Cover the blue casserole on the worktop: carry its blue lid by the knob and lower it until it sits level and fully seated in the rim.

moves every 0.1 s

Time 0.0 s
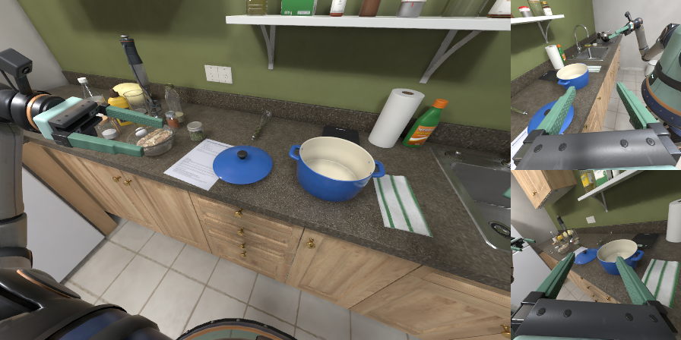C543 R586547291453516587583542537080e608602209 L453544320596528501500504400080e386584277

hold
L501503502500499500500
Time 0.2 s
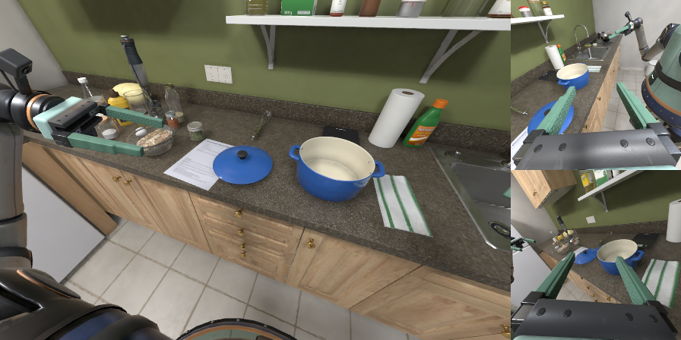C543 R586547291453516587583542537080e608602209 L453544321596528501500504400080e386584277

L503508506500496501500
L506517513499493502500
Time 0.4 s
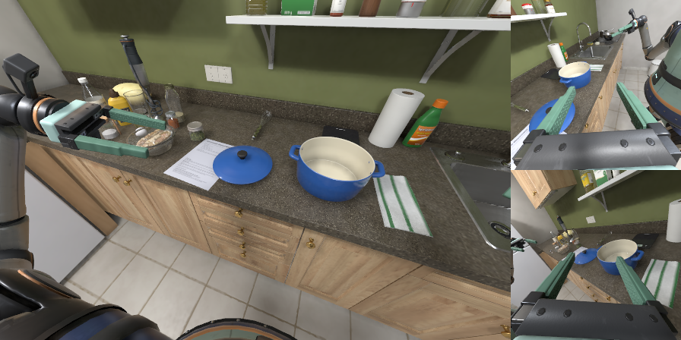C543 R586547291453516587583542537080e608602209 L454547322596529505504504400080e386585277

L509525521498489502500
L512532528498486503500
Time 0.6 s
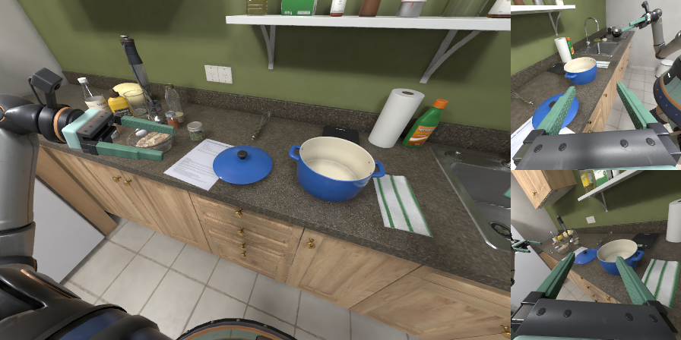C543 R586547291453516587583542537080e608602209 L456553328594530513513502401080e387588275

L515536533498484504500
L517537537497483504500
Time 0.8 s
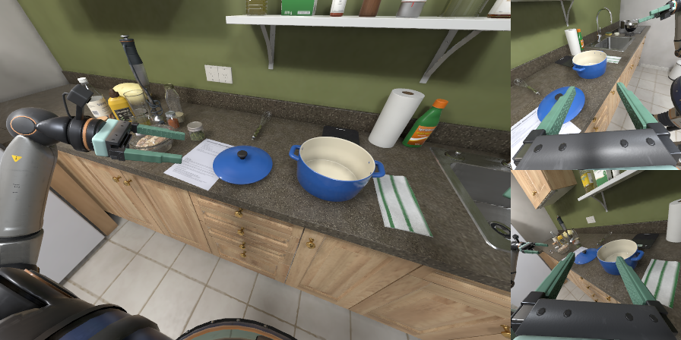C543 R586547291453516587583542537080e608602209 L460561335591533524525501403080e388590273

L517536539496482504500
L517534539496482505500
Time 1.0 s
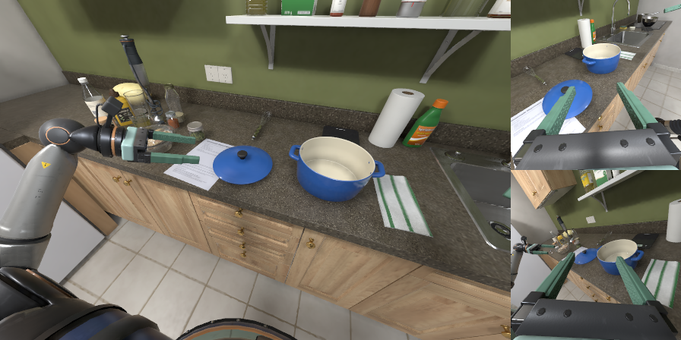C543 R586547291453516587583542537080e608602209 L464569344586537534537499407080e388591272

L517534540496483505500
L517532540496483505500
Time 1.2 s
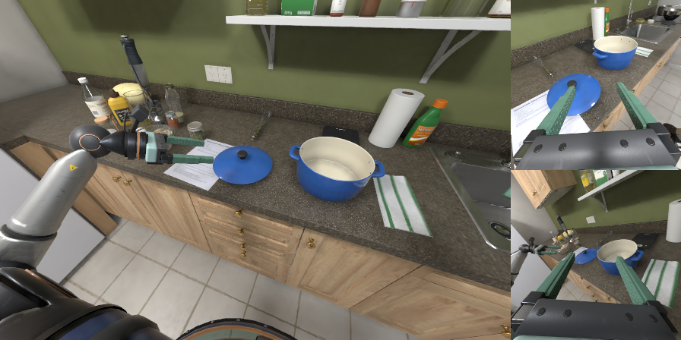C543 R586547291454516587583542537080e608602209 L468576353580542543549497413080e387588274

L517530539496483506500
L516528538496483506500
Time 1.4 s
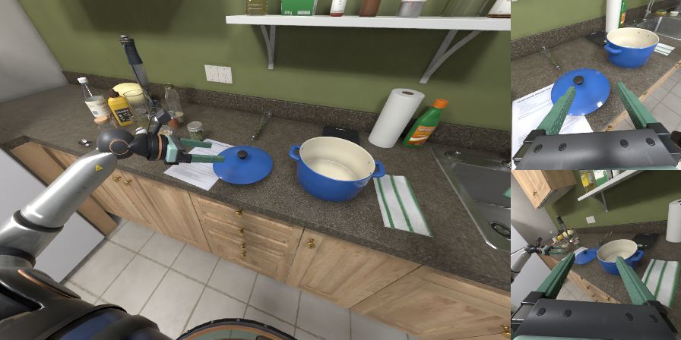C543 R586547291454516587583542537080e608602209 L472583361572547551559497419080e386584278

L515527537495483506500e513495530
L514524534495483506500e525510531
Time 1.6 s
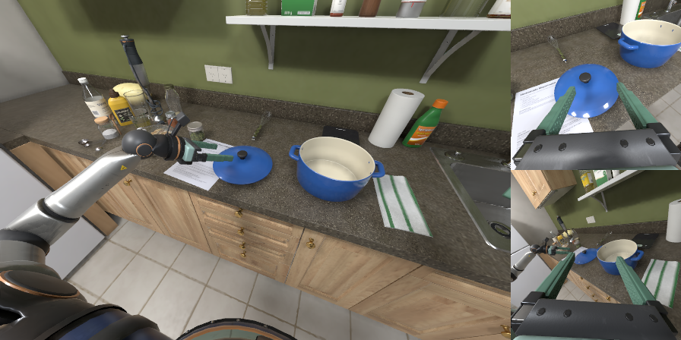C543 R586547291454516587583542537080e608602209 L475589369563552557569497427080e389583285

L513521530495484506500
L511517525495486506500
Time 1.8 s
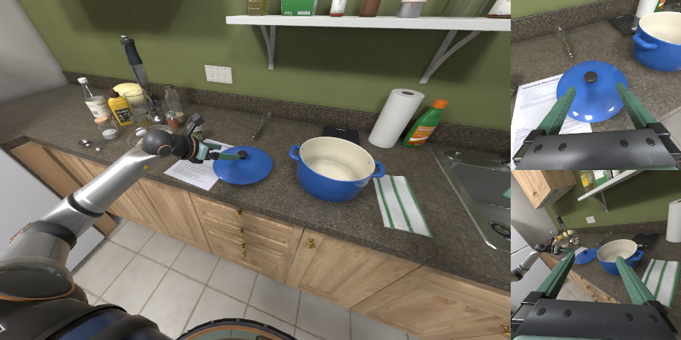C543 R586547291454516587583542537080e608602209 L478593375554557562576497436080e395586291

L508513519496488506500
L505508513498491505500
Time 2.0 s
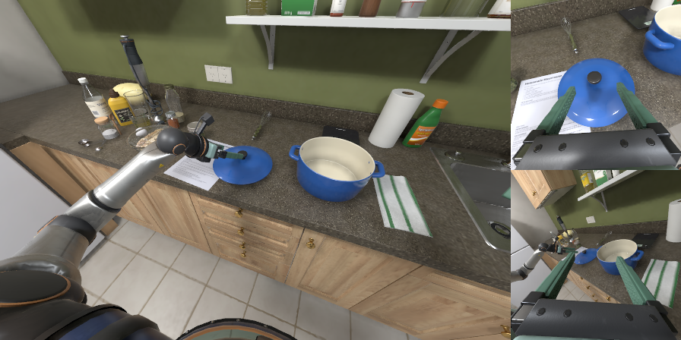C543 R586547291454516587583542537080e608602209 L479596379546561565582499442080e401588296

L503505508498494503500
L501502504499496501500
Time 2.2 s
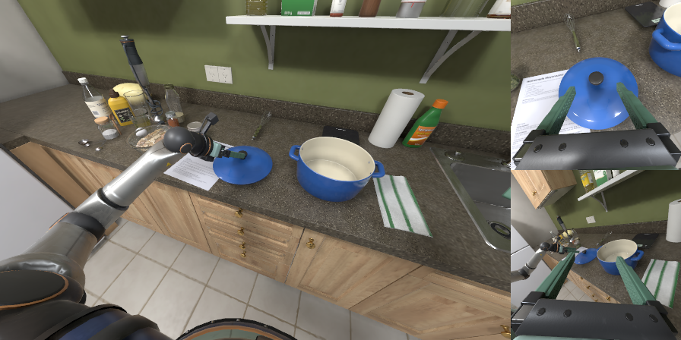C543 R586547291454516587583542537080e608602209 L480597380543562565584500445080e405589299

hold
L500500500
hold
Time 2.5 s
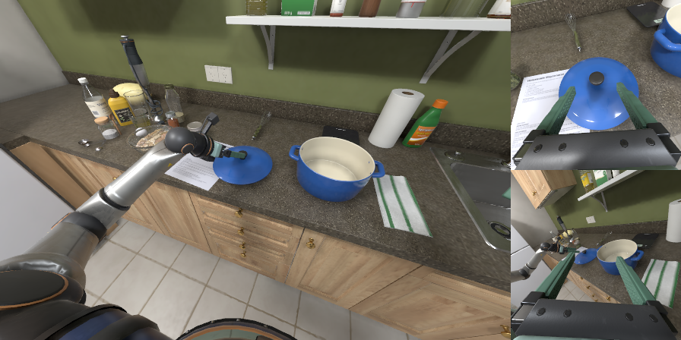C543 R586547291453516587583542537080e608602209 L480597380542562566584500446080e405589299

hold
L502502502
L504505505
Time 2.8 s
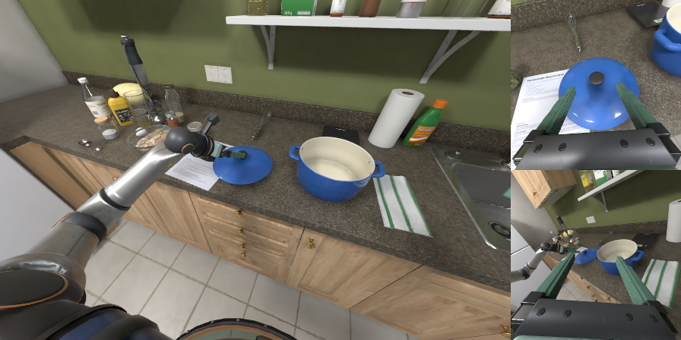C543 R586547291453516587583542537080e608602209 L480597381542562566584500446080e406590299

L507510510
L510514514
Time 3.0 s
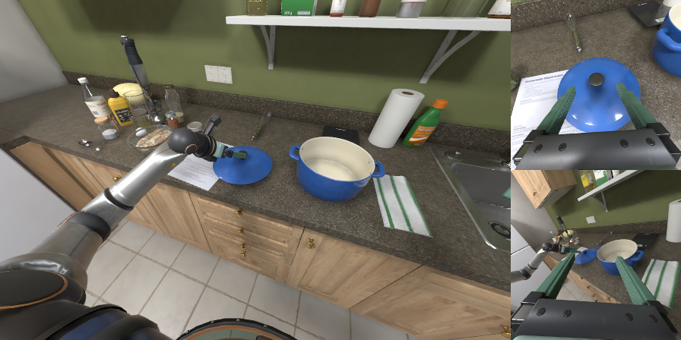C543 R586547291453516587583542537080e608602209 L482599383542562566584500446080e407591300

L511516516
L511516516500501501500
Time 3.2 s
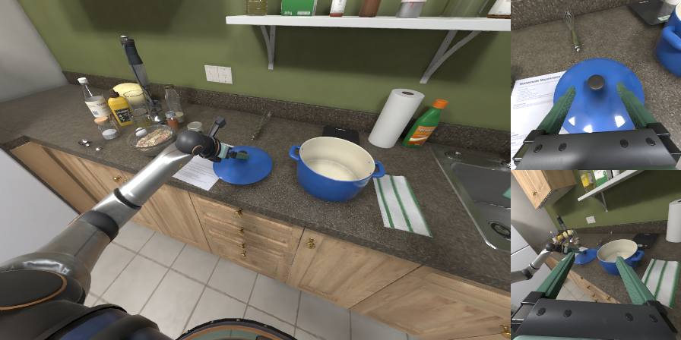C543 R586547291453516587583542537080e608602209 L483602385542562566584500446080e411592301

L510514514
L508511512
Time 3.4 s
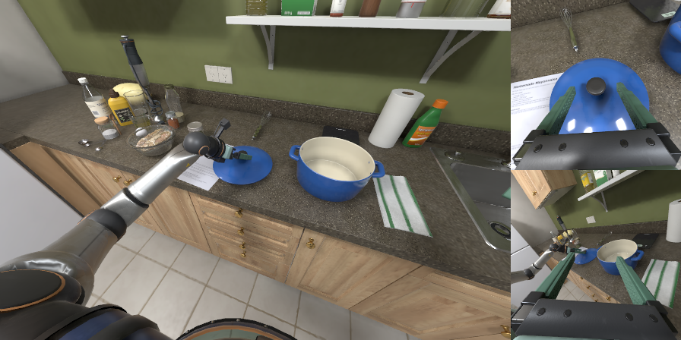C543 R586547291453516587583542537080e608602209 L486606390543563565584500445080e414593303

L506509509
L505506506
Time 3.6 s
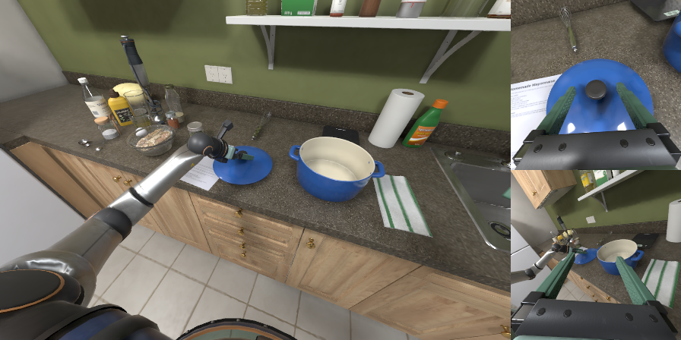C543 R586547291453516587583542537080e608602209 L488608392542563565584500445080e416593303

L502503504
hold
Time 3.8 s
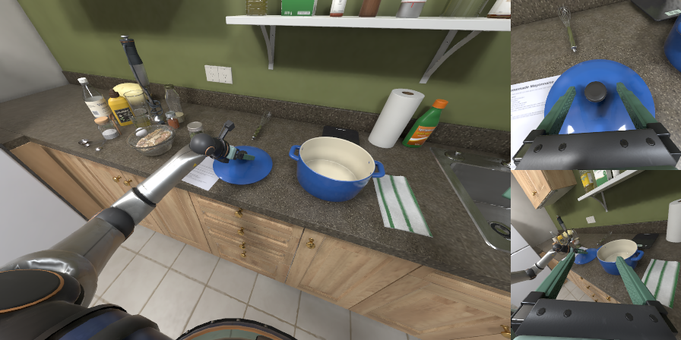C543 R586547291453516587583542537080e608602209 L488609393542563566584500445080e417594304

hold
L500500499500500500460
L500500500500500500460
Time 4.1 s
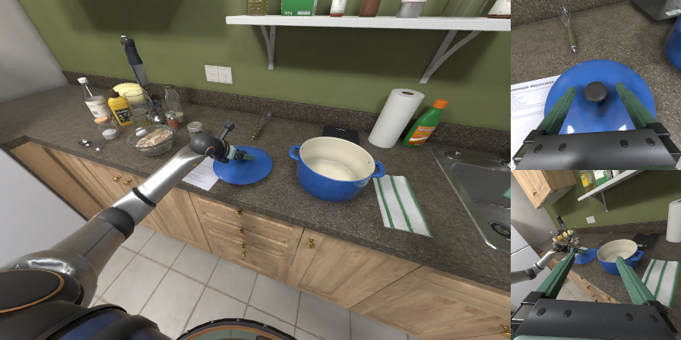C543 R586547291453516587583542537080e608602209 L488609393542563566584500445080e417594304

L500500500500500500460
hold
hold
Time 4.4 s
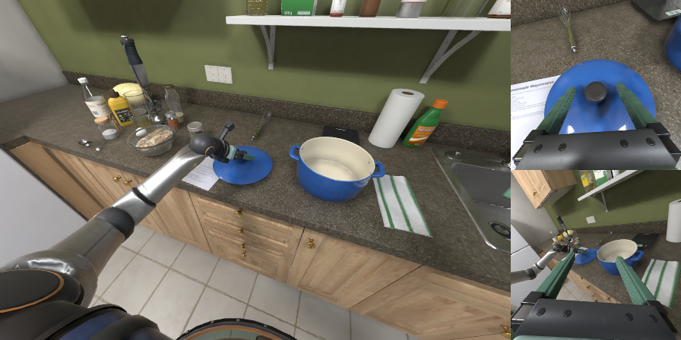C543 R586547291453516587583542537080e608602209 L488609393542562566584500445078e417594304

L500500500500500500460
L500500500500500500460
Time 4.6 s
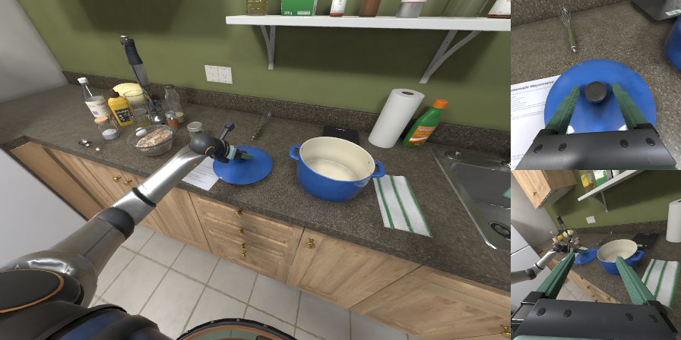C543 R586547291453516587583542537080e608602209 L488609393542562566584500445060e417594304

L500500500500500500460
L500500500500500500460
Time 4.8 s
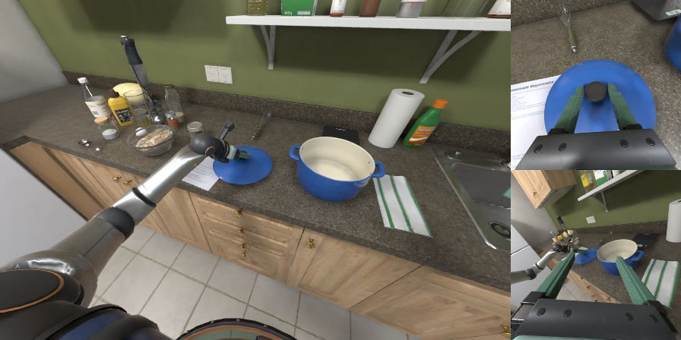C543 R586547291453516587583542537080e608602209 L488609393542562566584500445042e417594304

L500500500500500500460
L500500500500500500490
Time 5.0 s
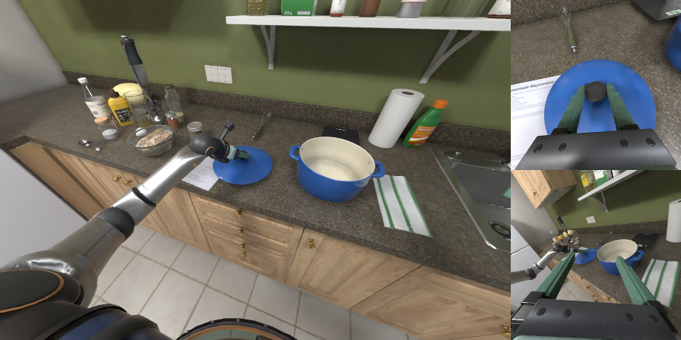C543 R586547291453516587583542537080e608602209 L488609393542562566584500445041e417594304

L500500500500500500490
L500500500500500500490
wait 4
L500495500
L500487500
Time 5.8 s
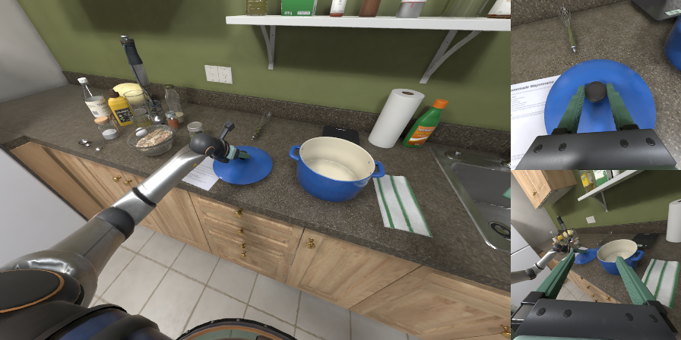C543 R586547291453516587583542537080e608602209 L488609393542563565584501445041e417593304

L501475500
L503460500
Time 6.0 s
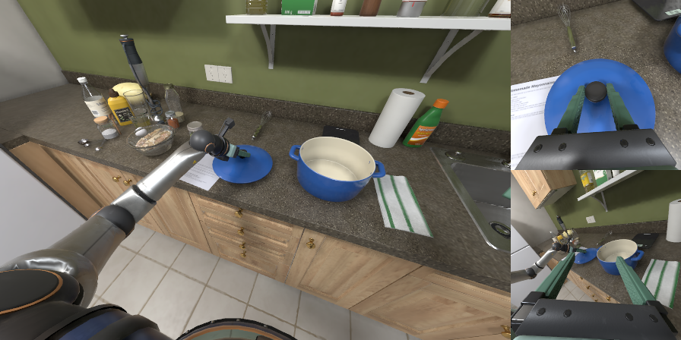C543 R586547291453516587583542537080e608602208 L488606392542564564584500445041e417592305

L507448497502501499500
L513445495501503499500
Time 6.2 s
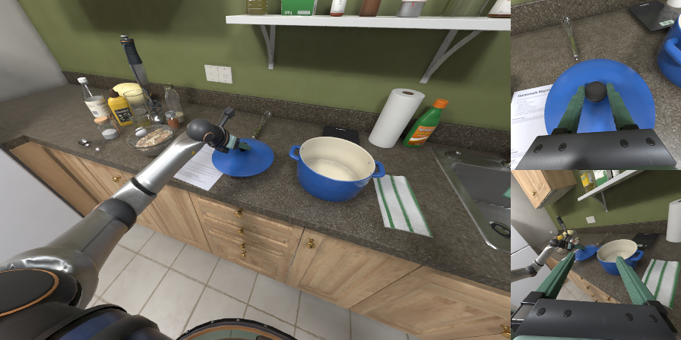C543 R586547291453516587583542537080e608602208 L490596392542564564583500445041e419588308

L524449493501504498500
L534456491501505499500
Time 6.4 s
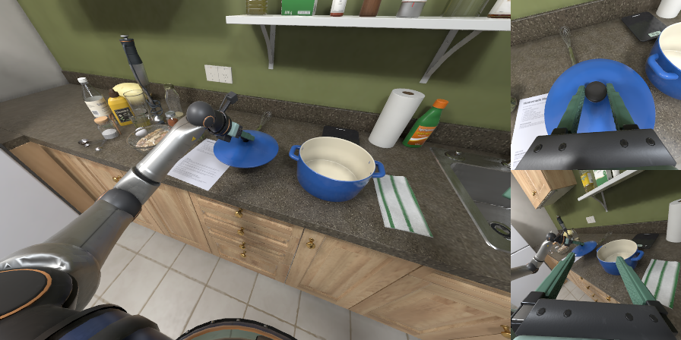C543 R586547291453516587583542537080e608602208 L494585391545564563582500442041e422584312

L542464488502506499500
L547471487502506499500
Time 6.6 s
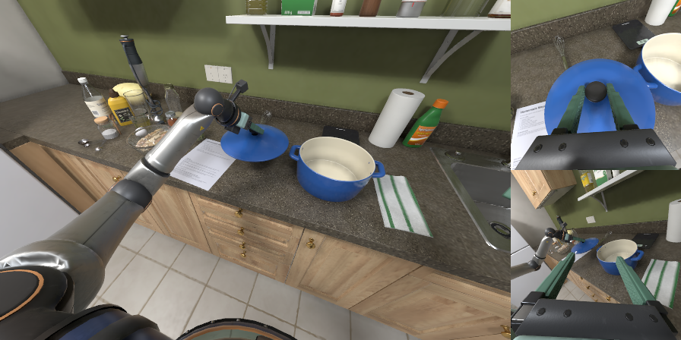C543 R586547291454516587583542537080e608602208 L503578388547563561579500439041e428581316

L550479485501505499500
L550485486501505499500
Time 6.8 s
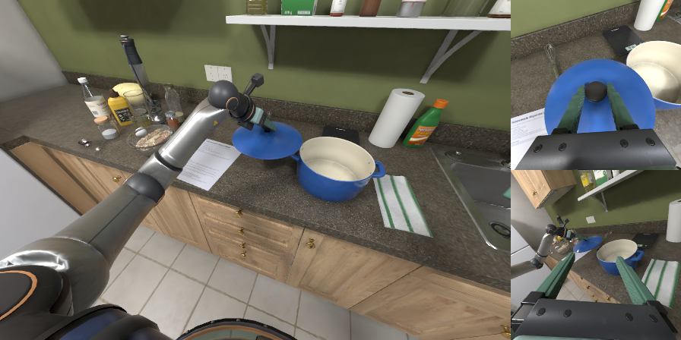C543 R586547291454516587583542537080e608602208 L514574386549563560577500436041e436579319

L552490485501505499500
L552493484501505499500
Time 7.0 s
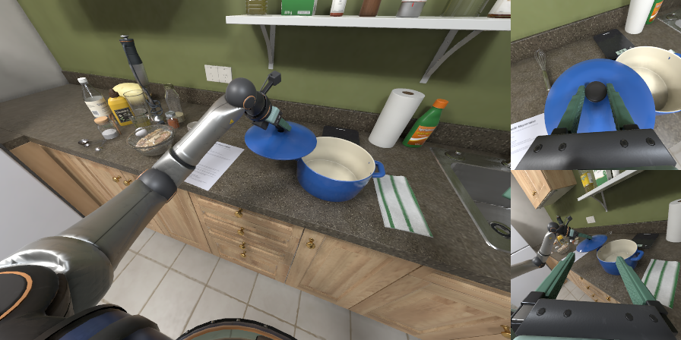C543 R586547291454516587583542537080e608602208 L526573383552563558575500433041e444577320

L552495484501506499500e537497500
L548497486501505499500e535497498
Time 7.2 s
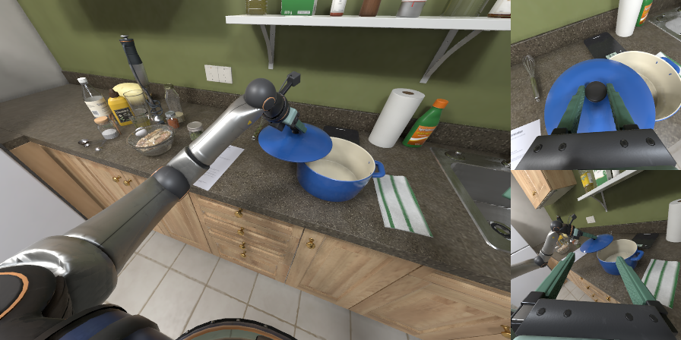C543 R586547291454516587583542537080e608602208 L534573380554563556572500431041e452576320

L541499487501504499500
L533500489501504499500
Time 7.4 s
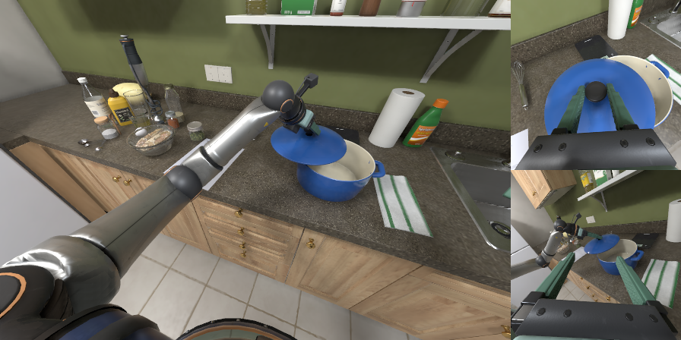C543 R586547291454516587583542537080e608602208 L547573377556563554569500428041e459575320

L523500492
L514499495
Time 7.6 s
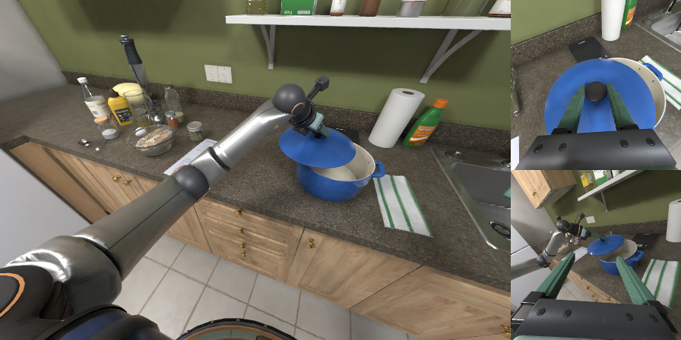C543 R586547291454516587583542537080e608602208 L553574375557562553568500427041e463574319

L506496497
hold
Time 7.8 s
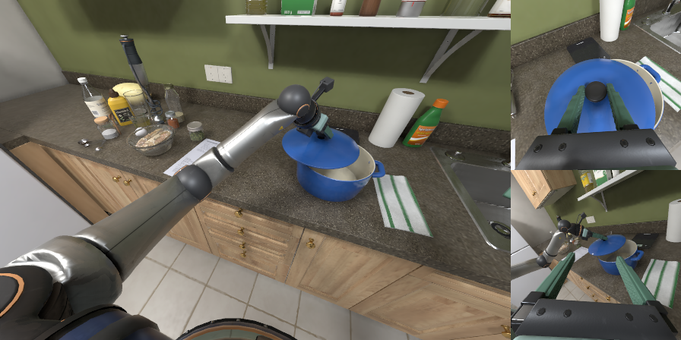C543 R586547291453516587583542537080e608602208 L554574375558562553568500427041e464574319

hold
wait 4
L499496498
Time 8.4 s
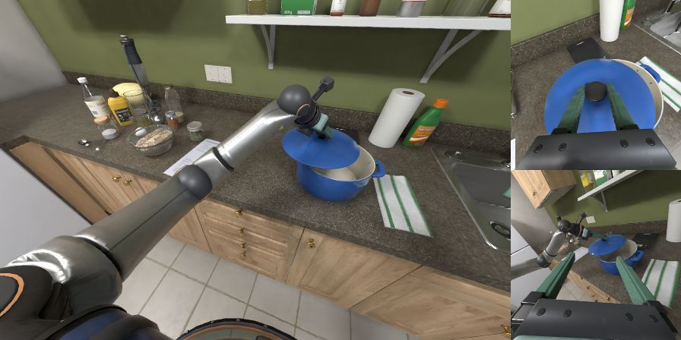C543 R586547291453516587583542537080e608602208 L554574375558562553568500427041e464574319

hold
hold
hold
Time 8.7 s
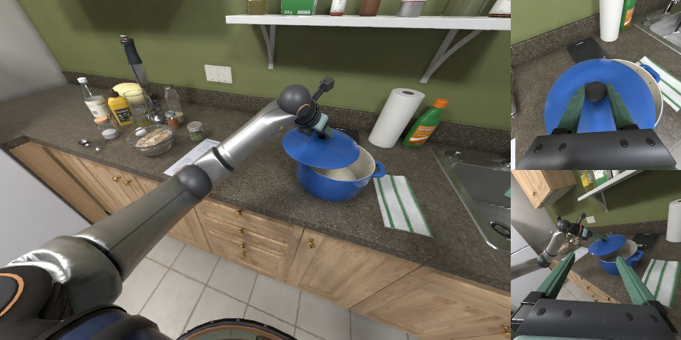C543 R586547291453516587583542537080e608602208 L554574375558562553568500427041e464574319

L504496498
L511497496
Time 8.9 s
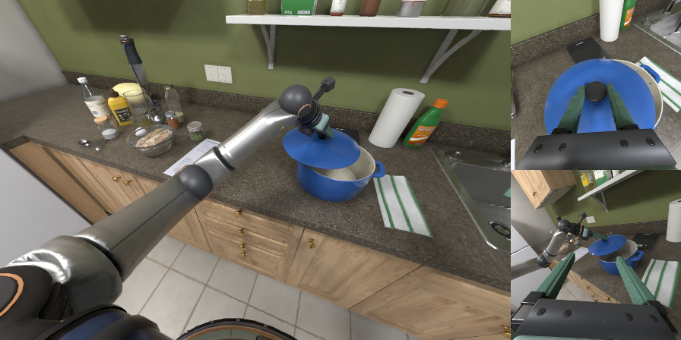C543 R586547291453516587583542537080e608602208 L556574375557562553568500427041e465574319

L519498492
L523499491
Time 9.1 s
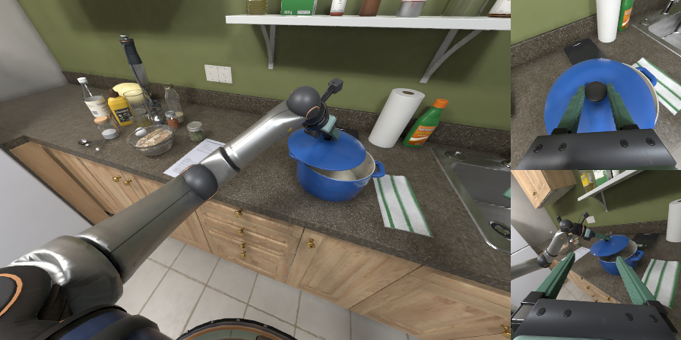C543 R586547291453516587583542537080e608602208 L560575373557562553568500427041e468573318

L524501491
L521503492
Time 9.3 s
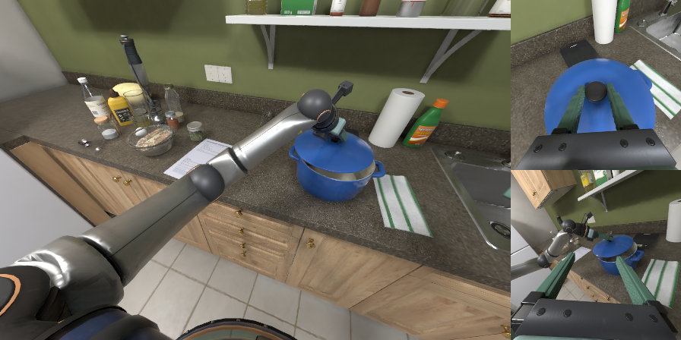C543 R586547291453516587583542537080e608602208 L566576372557562553568500427041e472572317

L514508494e505495500
L507509497
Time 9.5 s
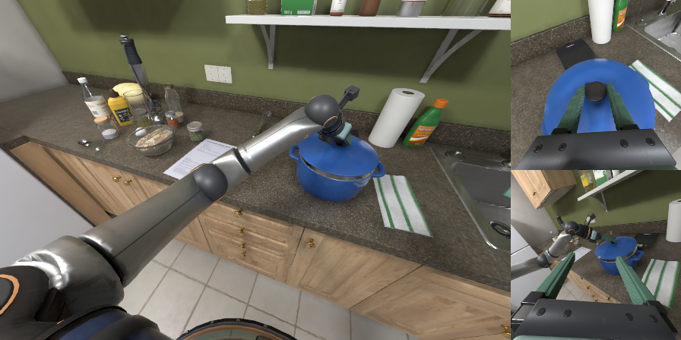C543 R586547291453516587583542537080e608602208 L569578371558562553568500427041e473571317

L501509498
L500507498
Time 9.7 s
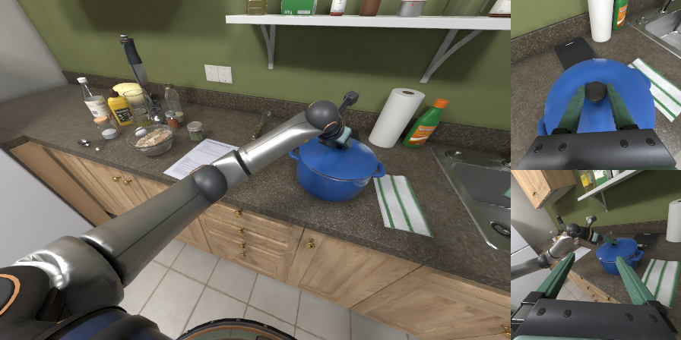C543 R586547291453516587583542537080e608602208 L569581371558562553568499427041e473572317

L499505498
L498503499
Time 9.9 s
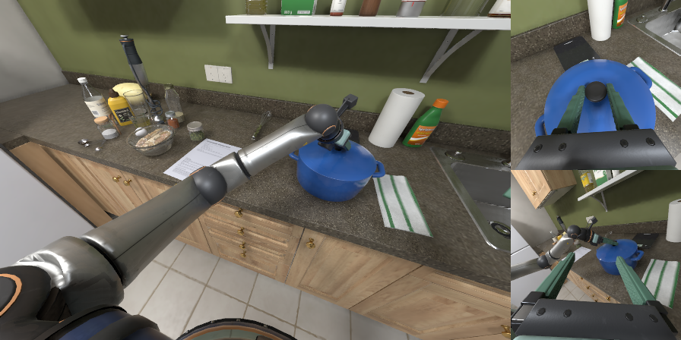C543 R586547291453516587583542537080e608602208 L569583370558562553568500426041e473573316

L498501499
hold
hold
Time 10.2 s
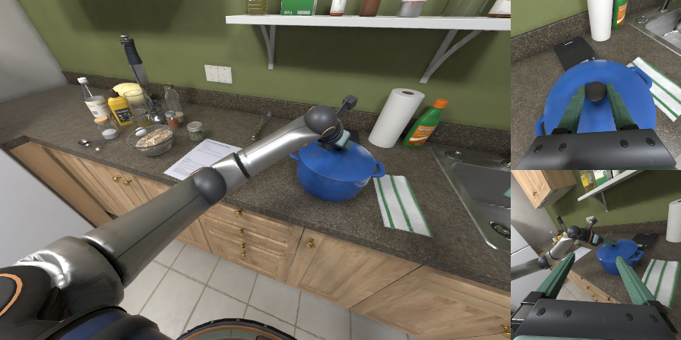C543 R586547291453516587583542537080e608602209 L569583371558562553568500426041e473573316

L499503500500500500516
hold
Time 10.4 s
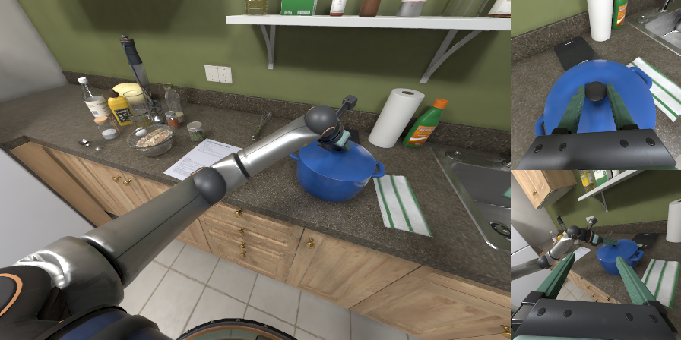C543 R586547291453516587583542537080e608602209 L569583371558561553568500426044e473574317

hold
L500502500
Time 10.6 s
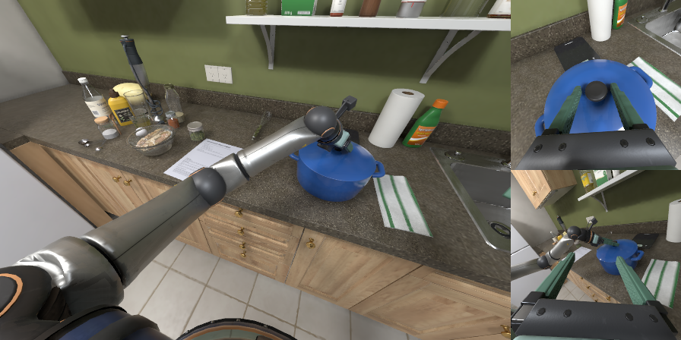C543 R586547291453516587583542537080e608602209 L569583371558561553568500426057e473574317

L499498499499500500523
L496493496
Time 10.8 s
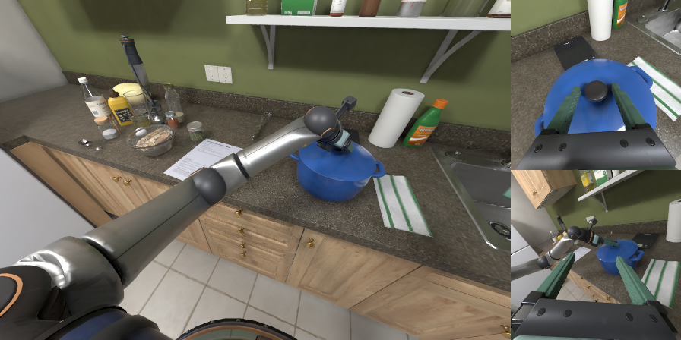C543 R586547291453516587583542537080e608602209 L569583371558562553568500426065e472574317

L492485493
L488476489
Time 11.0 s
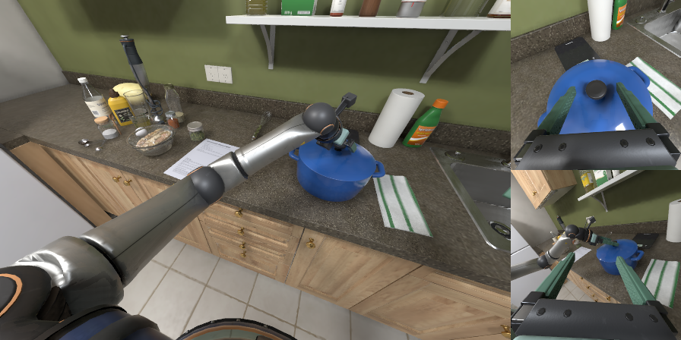C543 R586547291453516587583542537080e608602209 L567580369558562553568499426080e471573317

L486467487
L486462487
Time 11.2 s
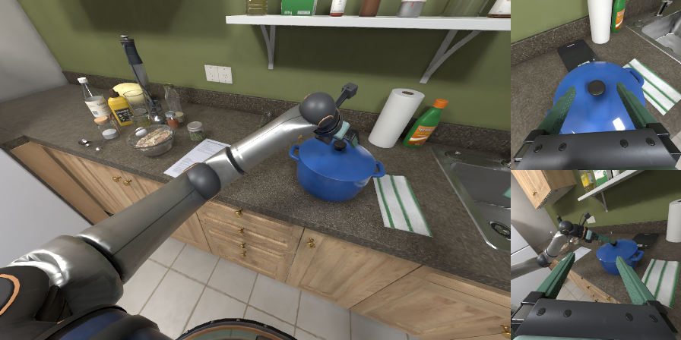C543 R586547291453516587583542537080e608602209 L564573366558562553568499426080e469571319

L488463488
L491468491
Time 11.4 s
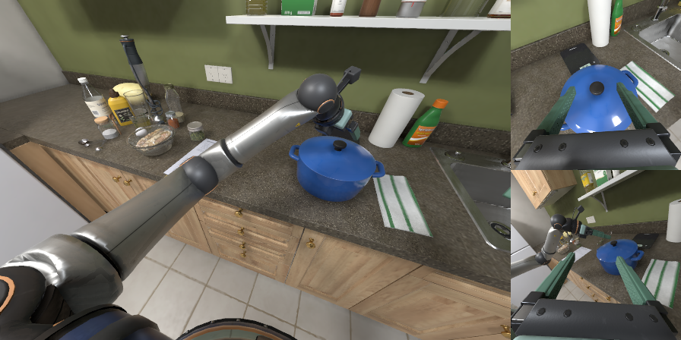C543 R586547291453516587583542537080e608602209 L561564364558562553568500426080e469567320

L493475494
L495484496
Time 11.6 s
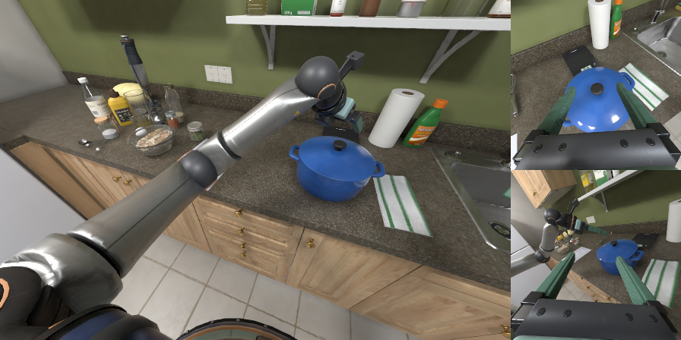C543 R586547291453516587583542537080e608602209 L560559362558562553568500426080e469564321

L498491498
hold
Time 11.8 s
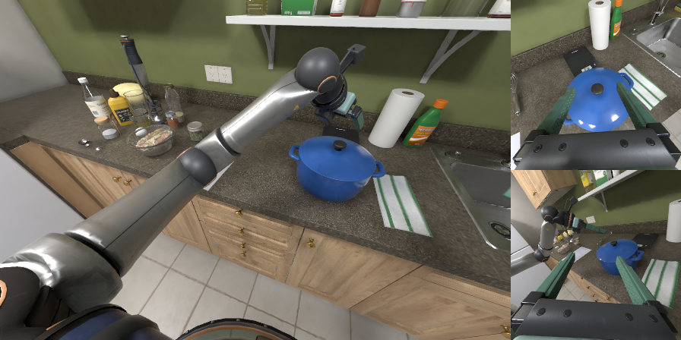C543 R586547291453516587583542537080e608602209 L559556362558562553568500426080e469563321

L500499500
hold
hold
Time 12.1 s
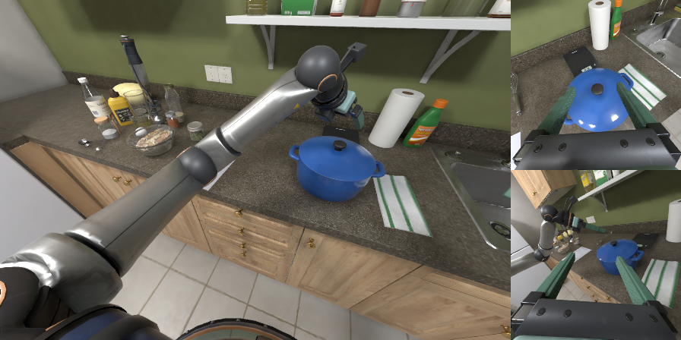C543 R586547291453516587583542537080e608602209 L559556362558562553568500426080e469563321

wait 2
L501501501
hold
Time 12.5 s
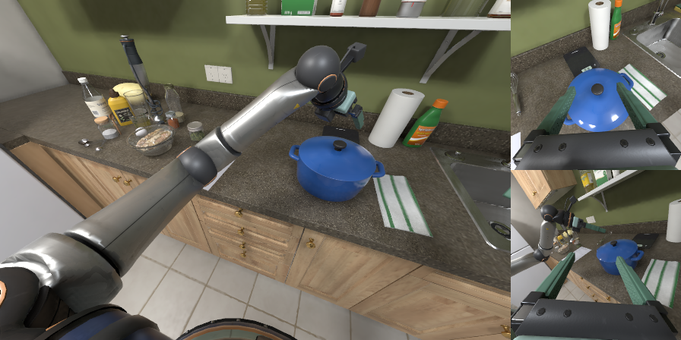C543 R586547291453516587583542537080e608602209 L559556362558562553568500426080e469563321

hold
hold
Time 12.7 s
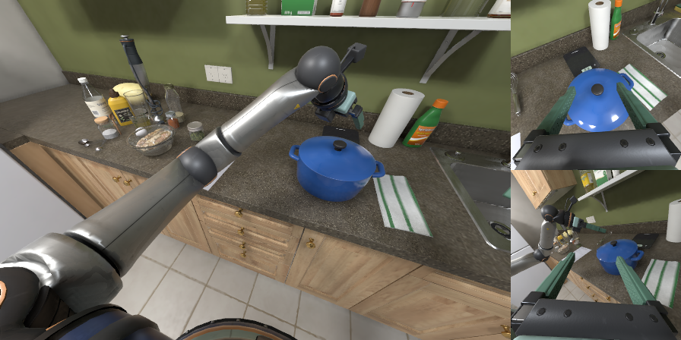C543 R586547291453516587583542537080e608602209 L559556362558562553568500426080e469563321

hold
hold
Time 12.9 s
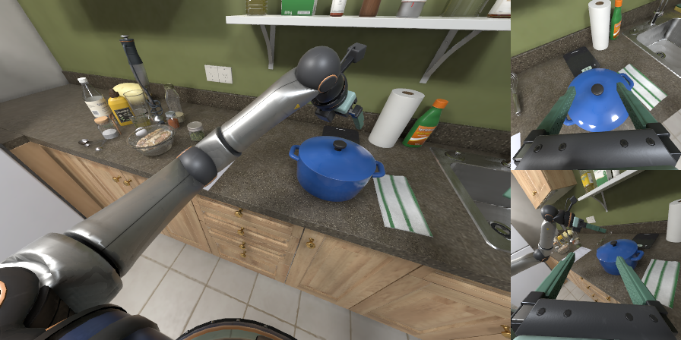C543 R586547291453516587583542537080e608602209 L559556362558562553568500426080e469563321

hold
hold
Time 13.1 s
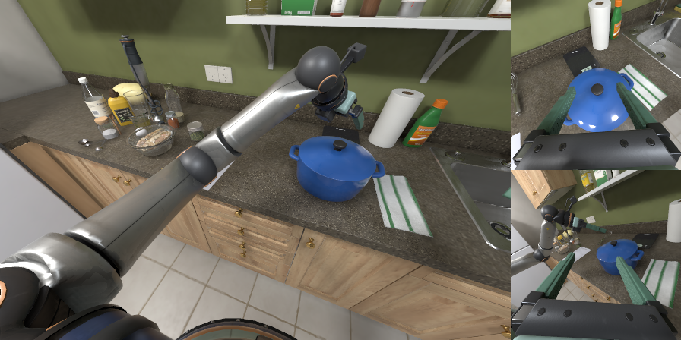C543 R586547291453516587583542537080e608602209 L559556362558562553568500426080e469563321

hold
hold
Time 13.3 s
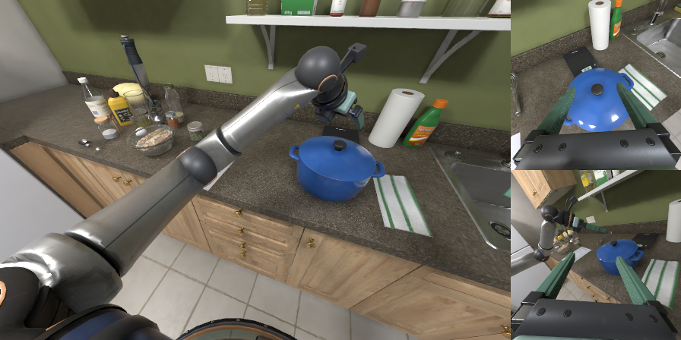C543 R586547291453516587583542537080e608602209 L559556362558562553568500426080e469563321

done
